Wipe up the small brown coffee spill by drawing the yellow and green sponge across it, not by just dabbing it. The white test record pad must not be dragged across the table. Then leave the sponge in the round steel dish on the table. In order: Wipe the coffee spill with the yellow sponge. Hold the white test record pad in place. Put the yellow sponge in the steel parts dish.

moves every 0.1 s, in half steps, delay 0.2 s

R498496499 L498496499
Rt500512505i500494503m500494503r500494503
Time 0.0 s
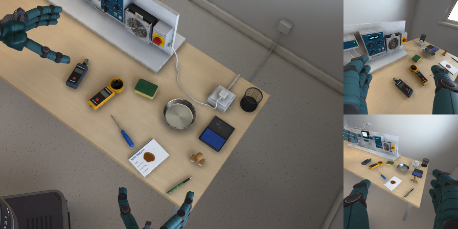C564 R524859344516534593599492486202t500381732i537616735m500616735r463616735e458734237 L422862510588542523529492405202t500620732i537383734m500383734r463383734e348718460

Rt500550516i500470511m500470511r500470511
Rt500603513i500435516m500435516r500435516
R498498496t500642489i500417511m500417511r500417511 L498496496
Rt500639462i500428503m500428503r500428503
Ri500460499m500460499r500460499
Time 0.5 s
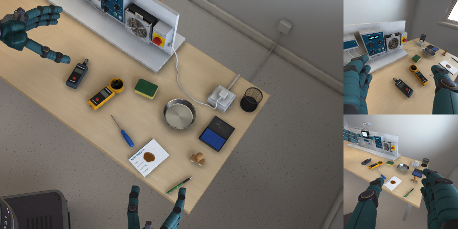C564 R524859344515534593599492487061t500469748i537559751m500559751r463559751e458734237 L422862510588542523529492405202t500620732i537383734m500383734r463383734e348718460

Rt500538478i500491500m500495500r500491500
R498496499t500515490i500500499r500500499
Rt500510491i500489487m500464484r500489487
Rt500486500i500488458m500461458r500488458
Rt500478500i500493434m500471431r500493434
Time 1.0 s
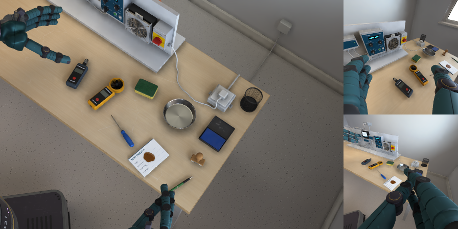C564 R524859344515534593599492487000t500528731i537517747m500546751r463517747e458734237 L422862510588542523529492405202t500620732i537383734m500383734r463383734e348718460

Rt500471502i500510441m500476432r500510441
Rt500468509i500512472m500473449r500512472
Rt500483504m500486474
Rt500491502i500504495m500499493r500504495
Rm500499493 Lt500499500i500501500m500501500r500501500
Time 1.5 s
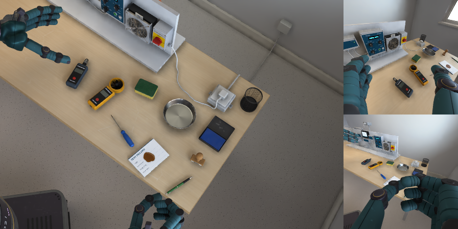C564 R524859344516534593599492486000t500502729i537515679m500521682r463515679e458734237 L422862510588542523529492405202t500620732i537383734m500383734r463383734e348718460

R497496500t500498502m500498494 L503496497502502501500t500494500i500506500m500506500r500506500
R495496503i500501499m500498497r500501499 L511494496502504501500t500488500i500512500m500512500r500512500
R494498511498498499500 L525494494505508504500t500489500i500512500m500512500r500512500
R493500515496498499500t500501500 L540496491506512505500t500491500i500511500m500511500r500511500
R492502519493498499500m500499499 L557500487508516506500t500493500i500511500m500511500r500511500
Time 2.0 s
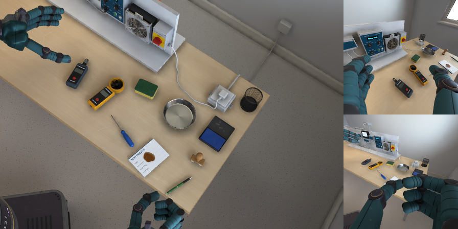C564 R523859345515535593599491487000t500498731i537517673m500520674r463517673e458734237 L424862510588542521526494404186t500609732i537395735m500395735r463395735e349718460

R490506522491500498500 L571504482510520510500t500494500i500511500m500511500r500511500
R489512527491498498500 L579508481511524512500t500494500i500511500m500511500r500511500
R486518530488498498500t500501501m500499499 L583510482511524512500t500493500i500511500m500511500r500511500
R485526532487496500500 L583514482511524512500t500492500i500511500m500511500r500511500
R482530535486496499500 L585516481513524513500t500491499i500511500m500511500r500511500
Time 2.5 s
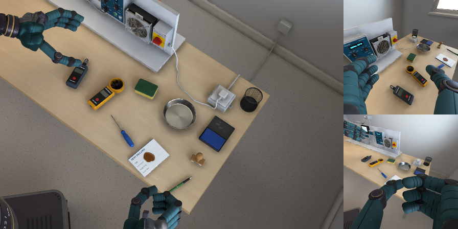C564 R521863352514541590599490489000t500499731i537517673m500519673r463517673e459732242 L443865506587548508508504400159t500599733i537412735m500412735r463412735e356718460

R484536533484498497500 L583520482513524513500t500491499i500512500m500512500r500512500
R485540532484498497500 L583522482513524513500t500490499i500512500m500512500r500512500
R486540527484498497500 L581526483513524513500t500490500i500505500m500505500r500505500
R487542528484496497500 L581530483513524513500t500489500i500505500m500505500r500505500
R486542527484496497500 L579532481514524511500t500489500
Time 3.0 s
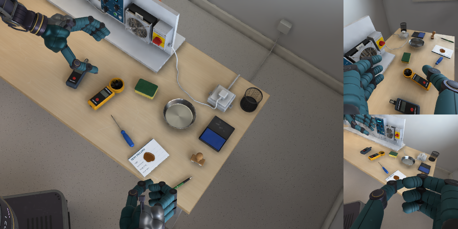C564 R518873361512552585599487494000t500500732i537517673m500518673r463517673e462733250 L465872501582557494483513402129t500586732i537428735m500428735r463428735e368723462

R489544527483496499500 L578536483514524511500t500494500i500500499m500500499r500500499
R490542525483498499500 L578538483513524513500t500494500i500505500m500505500r500505500
R490544525484498497500 L577540484513522513500t500499500i500501500m500501500r500501500
R490544525484498497500e516514551 L574542485514522511500t500495500
R492542527486498499500e515514555 L571546482514522511500t500491500i500503500m500503500r500503500
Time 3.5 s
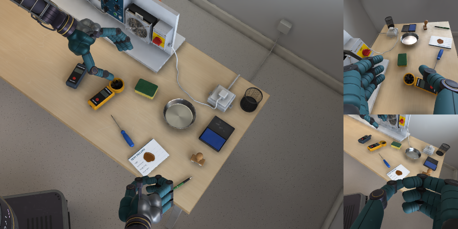C564 R515886368510563577599486499000t500500732i537517673m500518673r463517673e466736260 L485883496573566482459520411115t500575732i537432734m500432734r463432734e384731464

R492540527486498499500 L569548484514524511500t500498500i500499500m500499500r500499500
R494538523486498499500 L568552483514524511500t500499500
R495532522487498497500 L562554483514522511500
R498526519490498497500 L558556482514518508500t500501500
R497522516491498498500 L548552485511512506500
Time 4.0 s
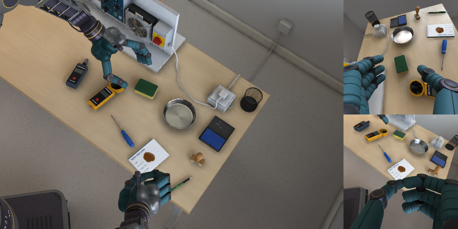C564 R514897375509571570599485503000t500500732i537517673m500518673r463517673e469739271 L503897492561575473438523425111t500571732i537432734m500432734r463432734e403744462

R498518512491498498500 L536544488
R498510509 L523532490
R497504507496500499500 L515522491
R499502502 L505510494
hold
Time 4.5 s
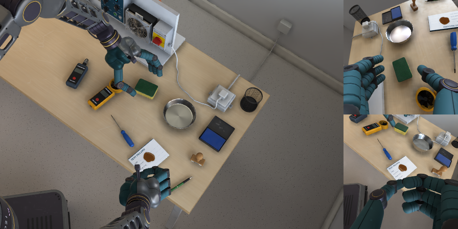C564 R514903378508575566599484506000t500500732i537517673m500518673r463517673e469741278 L512909489557578472433524430112t500572732i537431734m500431734r463431734e412755462

hold
L498494496
hold
hold
hold
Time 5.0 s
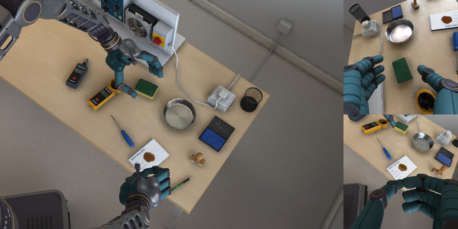C564 R514903378508576565599484506000t500500732i537517673m500518673r463517673e469741278 L512910489557578473434525429112t500572732i537431734m500431734r463431734e412755462

R497494497 L497492497
R495492496
L498492496
hold
R498498499
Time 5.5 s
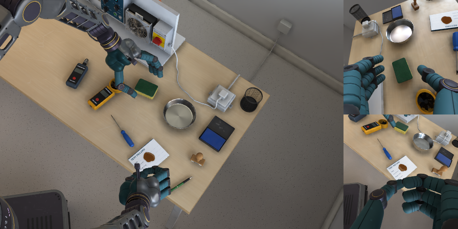C564 R514902378508575565599484506000t500500732i537517673m500518673r463517673e469740278 L512909489557577473434525429112t500572732i537431734m500431734r463431734e411754462

L498496499t500498500i500502500m500502500r500502500
L501498498t500493500i500507500m500507500r500507500
L504500498t500488500i500512500m500512500r500512500
L507502495t500488500i500511500m500511500r500511500
L507504495t500498500i500501500m500501500r500501500
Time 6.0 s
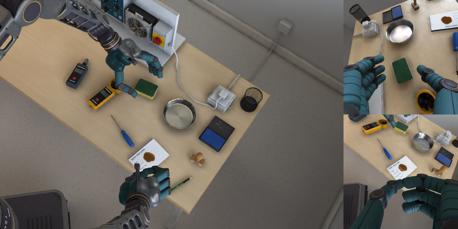C564 R514902378508575565599484506000t500500732i537517673m500518673r463517673e469740278 L513910489557577473434525429100t500566732i537438734m500438734r463438734e412755462

L505504497t500499500i500501500m500501500r500501500
L505504497t500499500
L505504497t500495500i500503500m500503500r500503500
L505506497t500499500i500501500m500501500r500501500
L503506497503500500500t500499500i500501500m500501500r500501500
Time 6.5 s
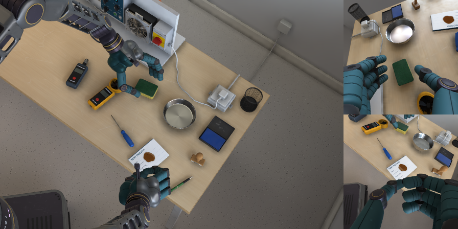C564 R514902378508575565599484506000t500500732i537517673m500518673r463517673e469740278 L515912488557578473433525430090t500560732i537442735m500442735r463442735e413757462

L501506498t500495499i500503500m500503500r500503500
L501506498t500499500i500501500m500501500r500501500
L501506498500500500500t500495500i500502500m500502500r500502500
L500506497t500501500
L500508497
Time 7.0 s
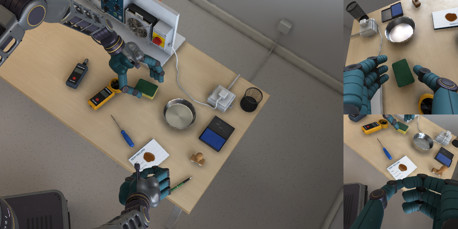C564 R514902378508575565599484506000t500500732i537517673m500518673r463517673e469740278 L516915488557578474433525430085t500557732i537444735m500444735r463444735e414759462

L500508497
L500508497
L498506499
L498506499
L498506499
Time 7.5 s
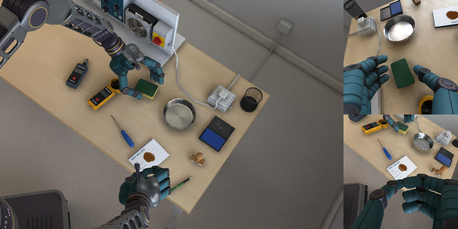C564 R514902378508575565599484506000t500500732i537517673m500518673r463517673e469740278 L516918488557578473433525430085t500558732i537445735m500445735r463445735e415762463

L497506497
L497506497
L497508497
L498508499
L498508499
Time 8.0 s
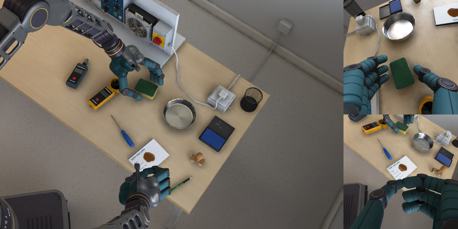C564 R514902378508575565599484506000t500500732i537517673m500518673r463517673e469740278 L516920488557578473433525430085t500558732i537445735m500445735r463445735e415764464

L498494499
L498494499
hold
hold
hold
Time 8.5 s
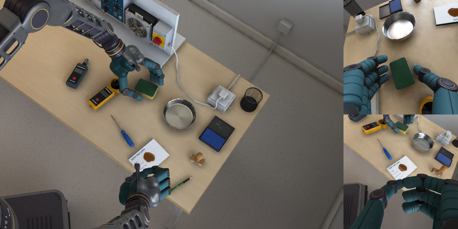C564 R514902378508575565599484506000t500500732i537517673m500518673r463517673e469740278 L516921488557578473433525430084t500557731i537445735m500445735r463445735e415764464

hold
L497490497
L497486497t500497500i500502500m500502500r500502500
Lt500494500i500503500m500503500r500503500
L500492497t500491499i500505499m500505499r500505499
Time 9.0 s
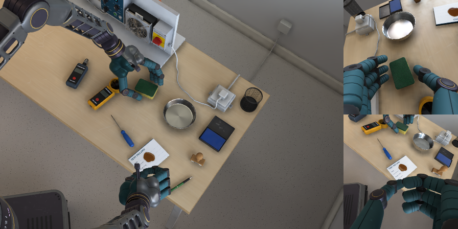C564 R514902378508575565599484506000t500500732i537517673m500518673r463517673e469740278 L516920488557578474433525430084t500557732i537445735m500445735r463445735e415763464

Lt500497500i500504500m500504500r500504500
Lt500494500i500509500m500509500r500509500
L498496499t500490500i500511500m500511500r500511500
Lt500489500i500512500m500512500r500512500
Lt500489500i500512500m500512500r500512500
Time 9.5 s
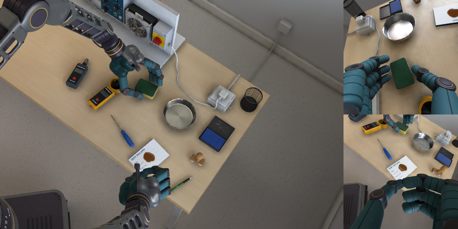C564 R514902378508575565599484506000t500500732i537517673m500518673r463517673e469740278 L516919488557578474433525430064t500548731i537455734m500455734r463455734e415763463

Lt500489500i500511500m500511500r500511500
Lt500489500i500512500m500512500r500512500
Lt500490500i500505500m500505500r500506500
Lt500495500i500505500m500505500r500501499
Lt500497499i500501499m500502499r500504498
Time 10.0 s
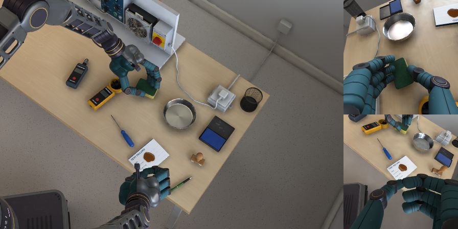C564 R514902378508575565599484506000t500500732i537517673m500518673r463517673e469740278 L516919488557578474433525430036t500534732i537472734m500470735r463467736e415763463

Lt500494498i500503499m500505499r500508498
Lt500491497i500504499m500506498r500510498
hold
hold
Lt500494498m500504499
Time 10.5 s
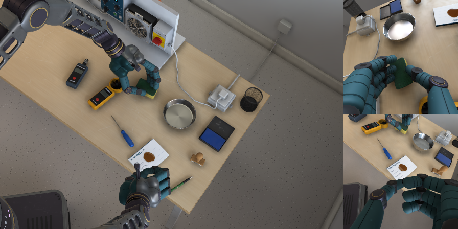C564 R514902378508575565599484506000t500500732i537517673m500518673r463517673e469740278 L516919488557578474433525430029t500530731i537476733m500473734r463469735e415763463

Li500501500
hold
Lr500507499
L498494499t500495499
R497498500 L498486496
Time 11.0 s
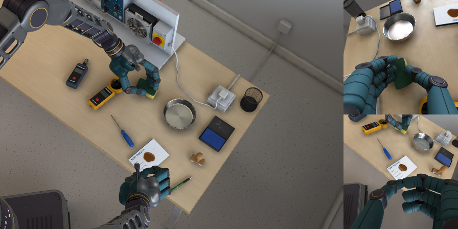C564 R514902378508575565599484506000t500500732i537517673m500518673r463517673e469740278 L516919488557578474433525430026t500528730i537477733m500474734r463470735e415763463

R497498503500502500500 L501472493i500501500m500504499
R498500506500504500500 L505454481t500495499r500507498
R498502509502506501500 L513442464i500502500m500502500
R498506512502506501500 L520440439503504500500t500495499m500502500r500507498
R500510513502508501500 L530444421503508500500
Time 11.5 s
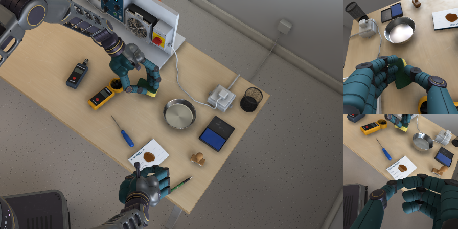C564 R514903380509575565599485503000t500500732i537517673m500518673r463517673e470741278 L517912485558577474434526430020t500526730i537478733m500478733r463471735e414756461

R499512517500510503500 L535452408504510498500t500497499
R498516519500512503500 L538462402503510497500t500498500m500500501r500506499
R497520523502514501500 L536472401503510497500t500499500i500499501m500499501r500505499e522478469
R498524522502514501500 L536478398501510498500t500501500e525486469
R498528519500514503500 L537482396503510497500i500499501e524492473
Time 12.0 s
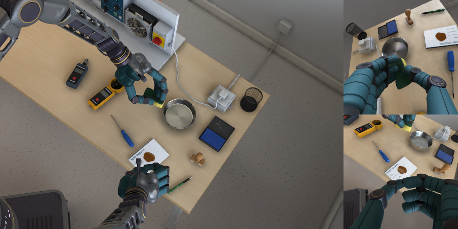C564 R514908385513576564599488495000t500500732i537517673m500518673r463517673e473747278 L525902463557577473430529435020t500527731i537479733m500479734r463471735e415745454

R499530514500514503500 L536490398503510497500m500499500e523498478
R497528513502514501500 L536494398503510497500t500499500i500499500e525504482
R499526507500514500500 L534500397503510497500e525510484
R499522502500512500500 L533504395502510494500r500504499e524518489
R497518500500510500500 L531510397502508494500
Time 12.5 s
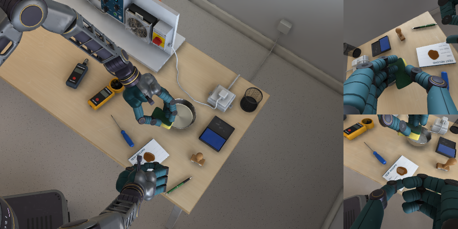C564 R514916390518575563598491483000t500500732i537517673m500518673r463517673e473751290 L535900437557577471425533442024t500530732i537478734m500478734r463471735e420743448

R496516499500508500500 L529516400504508495500
R499512502500508500500 L526524403503508497500
R498508499 L517534418503508497500t500498500
R498504499 L508540439
R497500500500502500500 L500534464501502496500
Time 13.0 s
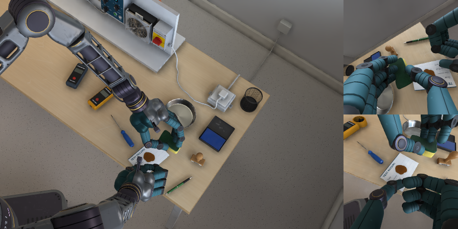C564 R514920390522575562597492476000t500500732i537517673m500518673r463517673e472752298 L542907412557576469422537449025t500530732i537477734m500478734r463471736e425751449

R497498500 L495522483m500499500
L493510497
hold
hold
R500496497
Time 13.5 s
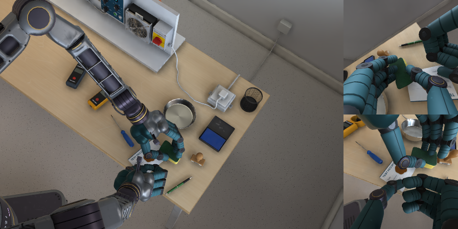C564 R514921390522575562597492475000t500500732i537517673m500518673r463517673e472752299 L542913408557576469422538450026t500531733i537477734m500477734r463471736e421763459

R498496499
R498498499
R497504497
R497512497
R497516497
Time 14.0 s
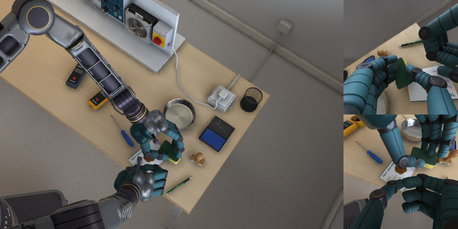C564 R514921390522576562597492475000t500500732i537517673m500518673r463517673e472753299 L542912408558576469423538449026t500531733i537477734m500477734r463471736e420763459

R498514499
hold
hold
R501508496t500498502
R501506496
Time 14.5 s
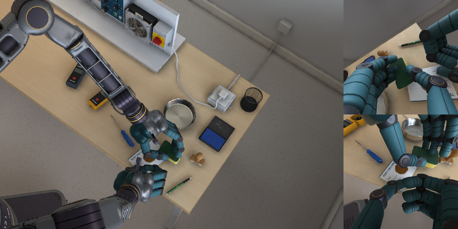C564 R514923390522575562597492476000t500502731i537517673m500518673r463517673e473754300 L542912408558576469423538449026t500531733i537477734m500477734r463471736e420763459

Rt500497502
Rt500497502
hold
hold
R501506496 L495506496
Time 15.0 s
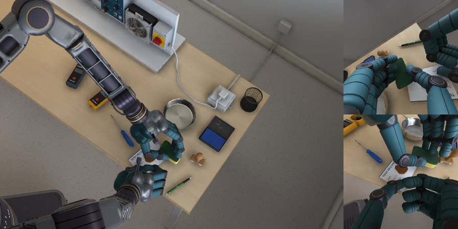C564 R514923390522575562597492476000t500501731i537517673m500518673r463517673e473754300 L542912408558576469423538449026t500531733i537477734m500477734r463471736e421763459

Rt500497503 L493518497
R500504497t500497503 L485528496
L480528497
Rt500497502 L473520496
L465512495
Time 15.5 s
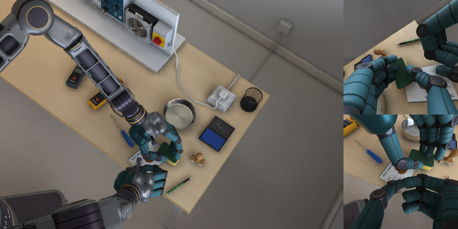C564 R514922390522575562597492475000t500501732i537517673m500518673r463517673e473754300 L540917407557576469422538450026t500531733i537477734m500477734r463471736e417772465

R500504497 L458506495
Rt500496502 L457502493m500501500
L457502493
L457504493
Rt500497501 L458504492
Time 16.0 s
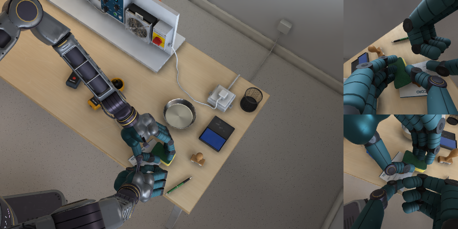C564 R514922390522575562597492475000t500500732i537517673m500518673r463517673e473754300 L532918407558576470423539449027t500530733i537477734m500475734r463469736e404782475

L457502493
Rt500497501 L457502493
L457502493
R497504497 L458504492
L458504492
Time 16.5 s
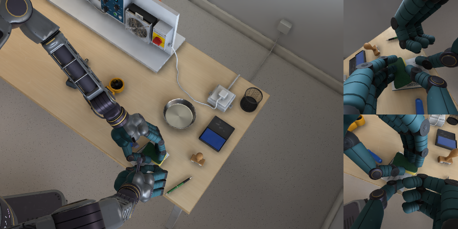C564 R514922390522575562597492475000t500500732i537517673m500518673r463517673e473754300 L522918406558575470423539449027t500530733i537477734m500475734r463469736e395786480

L462504493
R497506497 L468502495
L481504498
L496504502
L513504503
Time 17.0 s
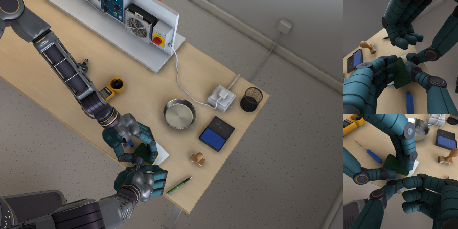C564 R514922390522575562597492475000t500500732i537517673m500518673r463517673e473754300 L515919406558575469423539449027t500530733i537477734m500475734r463469736e388788483

L525502504
L535502505
Rt500497502 L539500503
L539500503
L539500503
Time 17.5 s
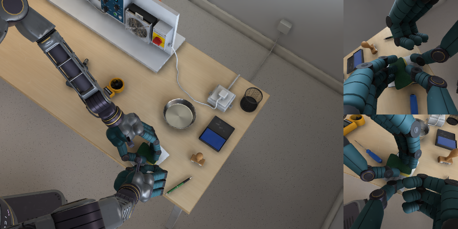C564 R514922390522575562597491475000t500500732i537517673m500518673r463517673e473754300 L521919407558575469423538449026t500531733i537477734m500477734r463471736e395784480

L539500503
L539500503
L539500503
Rt500497503 L539500503
L540500504
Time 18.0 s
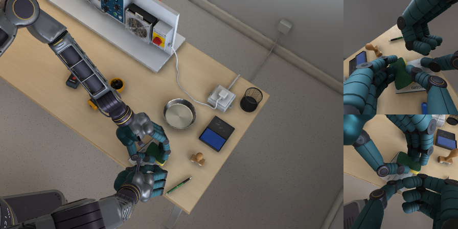C564 R514922390523575562597491475000t500500732i537517673m500518673r463517673e473754300 L531919407558575468423538449025t500531733i537477734m500477734r463471735e406778473

L539500503
Rt500496502 L532498502
L517498501
R498504499
hold
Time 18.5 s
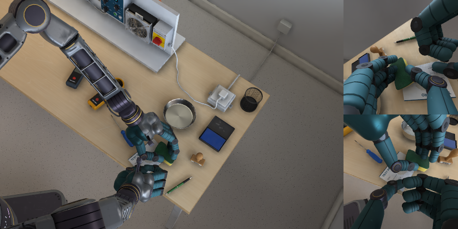C564 R514922390522575562597492475000t500501732i537517673m500518673r463517673e473754300 L538919408557575468422538449026t500531733i537477734m500477734r463471736e416772466

hold
Rt500496502 L500488503
R498502496 L502474507
R498496496 L505456522500498500500
R497486495 L510446539497496500500
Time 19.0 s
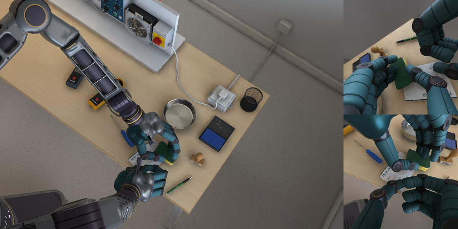C564 R514922390522575562597492475000t500500732i537517673m500518673r463517673e472753300 L539917409558576469423538449026t500531733i537477734m500477734r463471736e416770465

R495466491t500497501 L519442569496490502500
R494446485t500500499 L525446590493484505500
R491430473t500502498e488452452 L531454602493480505500e551438420
R487424459t500503499 L533464603495480506500e546470439
R486422448 L533478606496480505500e538496459
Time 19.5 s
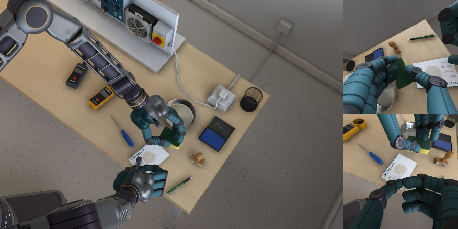C564 R514913387523575562596492475000t500498733i537517673m500518673r463517673e470745296 L545905427560575470428534440026t500531733i537477734m500477734r463471736e423751451

R483428445 L532484607496480505500e533514475
R482440449 L528494597497482503500
R485452455 L526502580497484503500
R488468467 L517508552500486500500
R492480478 L509510530501490498500
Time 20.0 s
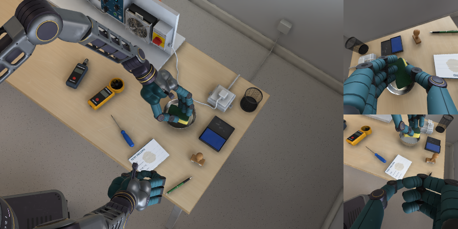C564 R510897374523575561596491475000t500500732i537517673m500518673r463517673e463730281 L553902452560576474436526428026t500531733i537477734m500477734r463471736e430753445

R493490489 L503506512
hold
hold
hold
L498496496
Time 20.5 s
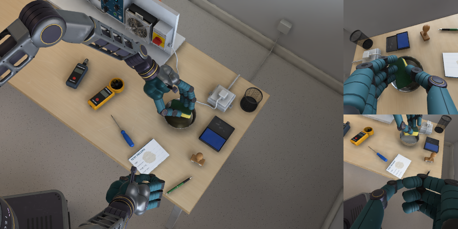C564 R509894372522575562597492475000t500500732i537517673m500518673r463517673e462729276 L554904457561576477439527426026t500531733i537477734m500477734r463471736e430756446

L500500497
L498506496
L498512496
L498518496
L498522496
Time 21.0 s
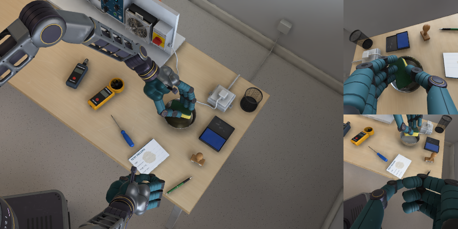C564 R509894372522575562597492475000t500500732i537517673m500518673r463517673e462729276 L554906456561576477439527425026t500531733i537477734m500477734r463471736e430757446

L498524496
L498524499
L498520499
L497516497
L498508496
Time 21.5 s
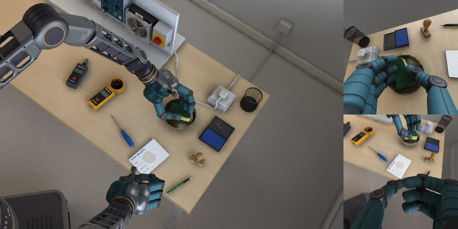C564 R509894372522575562597492475000t500500732i537517673m500518673r463517673e462729276 L554913456561576477439527425026t500531733i537477734m500477734r463471736e432762448

L497504497
hold
hold
hold
hold
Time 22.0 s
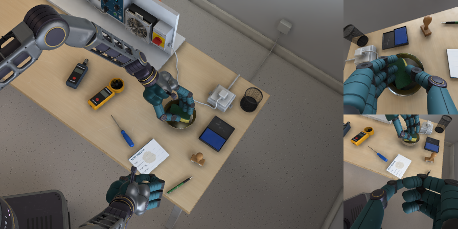C564 R509894372522575562597492475000t500500732i537517673m500518673r463517673e462729276 L554915456561576477439527425026t500531733i537477734m500477734r463471736e431764449

Lt500498499
Lt500502499i500495500m500495500r500500499
Lt500509499i500486500m500487500r500493499
Lt500513499i500482500m500482500r500488499
Lt500512499i500485500m500485500r500489499
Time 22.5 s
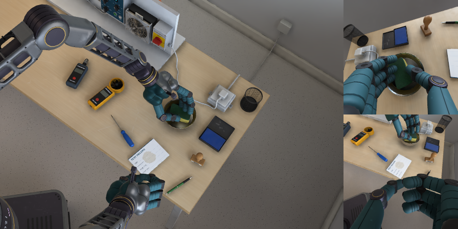C564 R509894372522575562597492475000t500500732i537517673m500518673r463517673e462729276 L554915456561576477439527425034t500535732i537472734m500472734r463467735e431764449

Lt500509499r500491499
Lt500504500r500497500
Lt500501500
L498494499r500501500
L498486499t500499500r500501500
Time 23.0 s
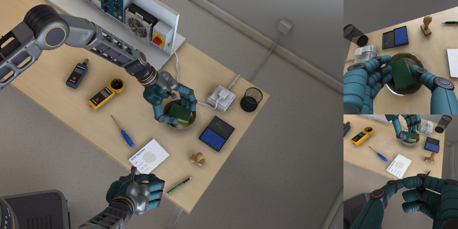C564 R509894372522575562597492475000t500500732i537517673m500518673r463517673e462729276 L554915456561576477439527425061t500547732i537457734m500457734r463456735e431764449

L498474499t500503500i500496500m500496500r500497500
L496456499t500509500i500490500m500490500r500491500
L490440500r500491500
L480422502e491444480
L469408506
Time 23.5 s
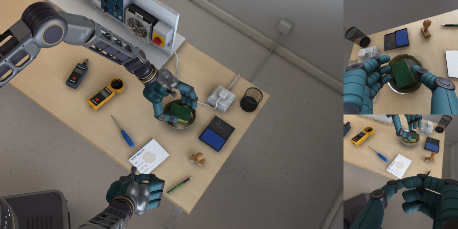C564 R509895372522575562597492475000t500500732i537517673m500518673r463517673e462729276 L553908457562575478439527425075t500552731i537450734m500449734r463450735e429758448

L456406511
L446414513
L446432513
L453448511
L464466507
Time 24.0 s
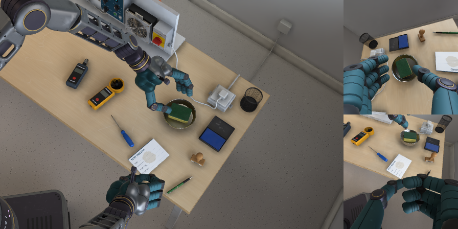C564 R509894372522575562597492475000t500500732i537517673m500518673r463517673e462729276 L543887460562575479440528425079t500555731i537448734m500447734r463448735e419739446

L476478504
L486488502
hold
R498496496
hold
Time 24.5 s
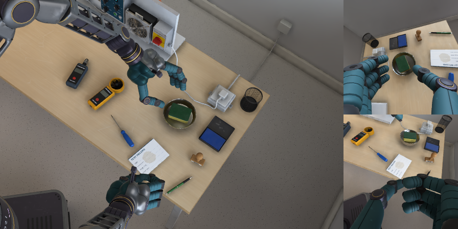C564 R509894372522575562597492475000t500500732i537517673m500518673r463517673e462729276 L537882461562576478439527425079t500555731i537448734m500447734r463448735e415734446

hold
hold
hold
hold
hold
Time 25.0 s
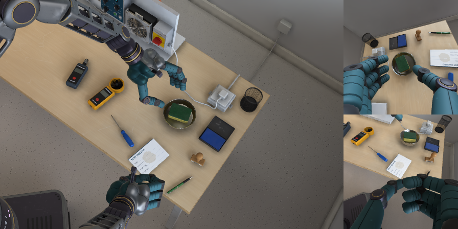C564 R509894371522575562597492475000t500500732i537517673m500518673r463517673e462729276 L538882461561576477439527425079t500555731i537448734m500447734r463448735e415734446

hold
hold
hold
hold
hold
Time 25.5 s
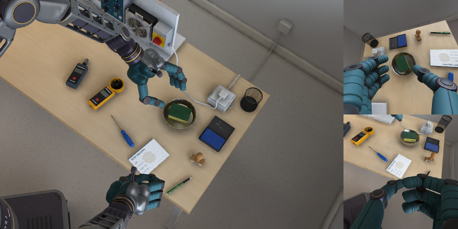C564 R509894371522575562597492475000t500500732i537517673m500518673r463517673e462729276 L538882461561576477439527425079t500555731i537448734m500447734r463448735e415734446

hold
hold
hold
hold
hold
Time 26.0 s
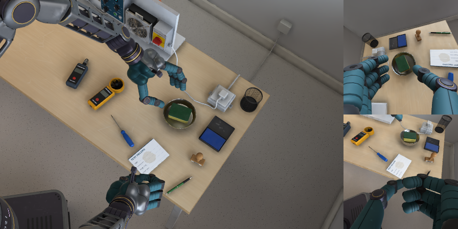C564 R509894371522575562597492475000t500500732i537517673m500518673r463517673e462729276 L538882461561576477439527425079t500555731i537448734m500447734r463448735e415734446

done
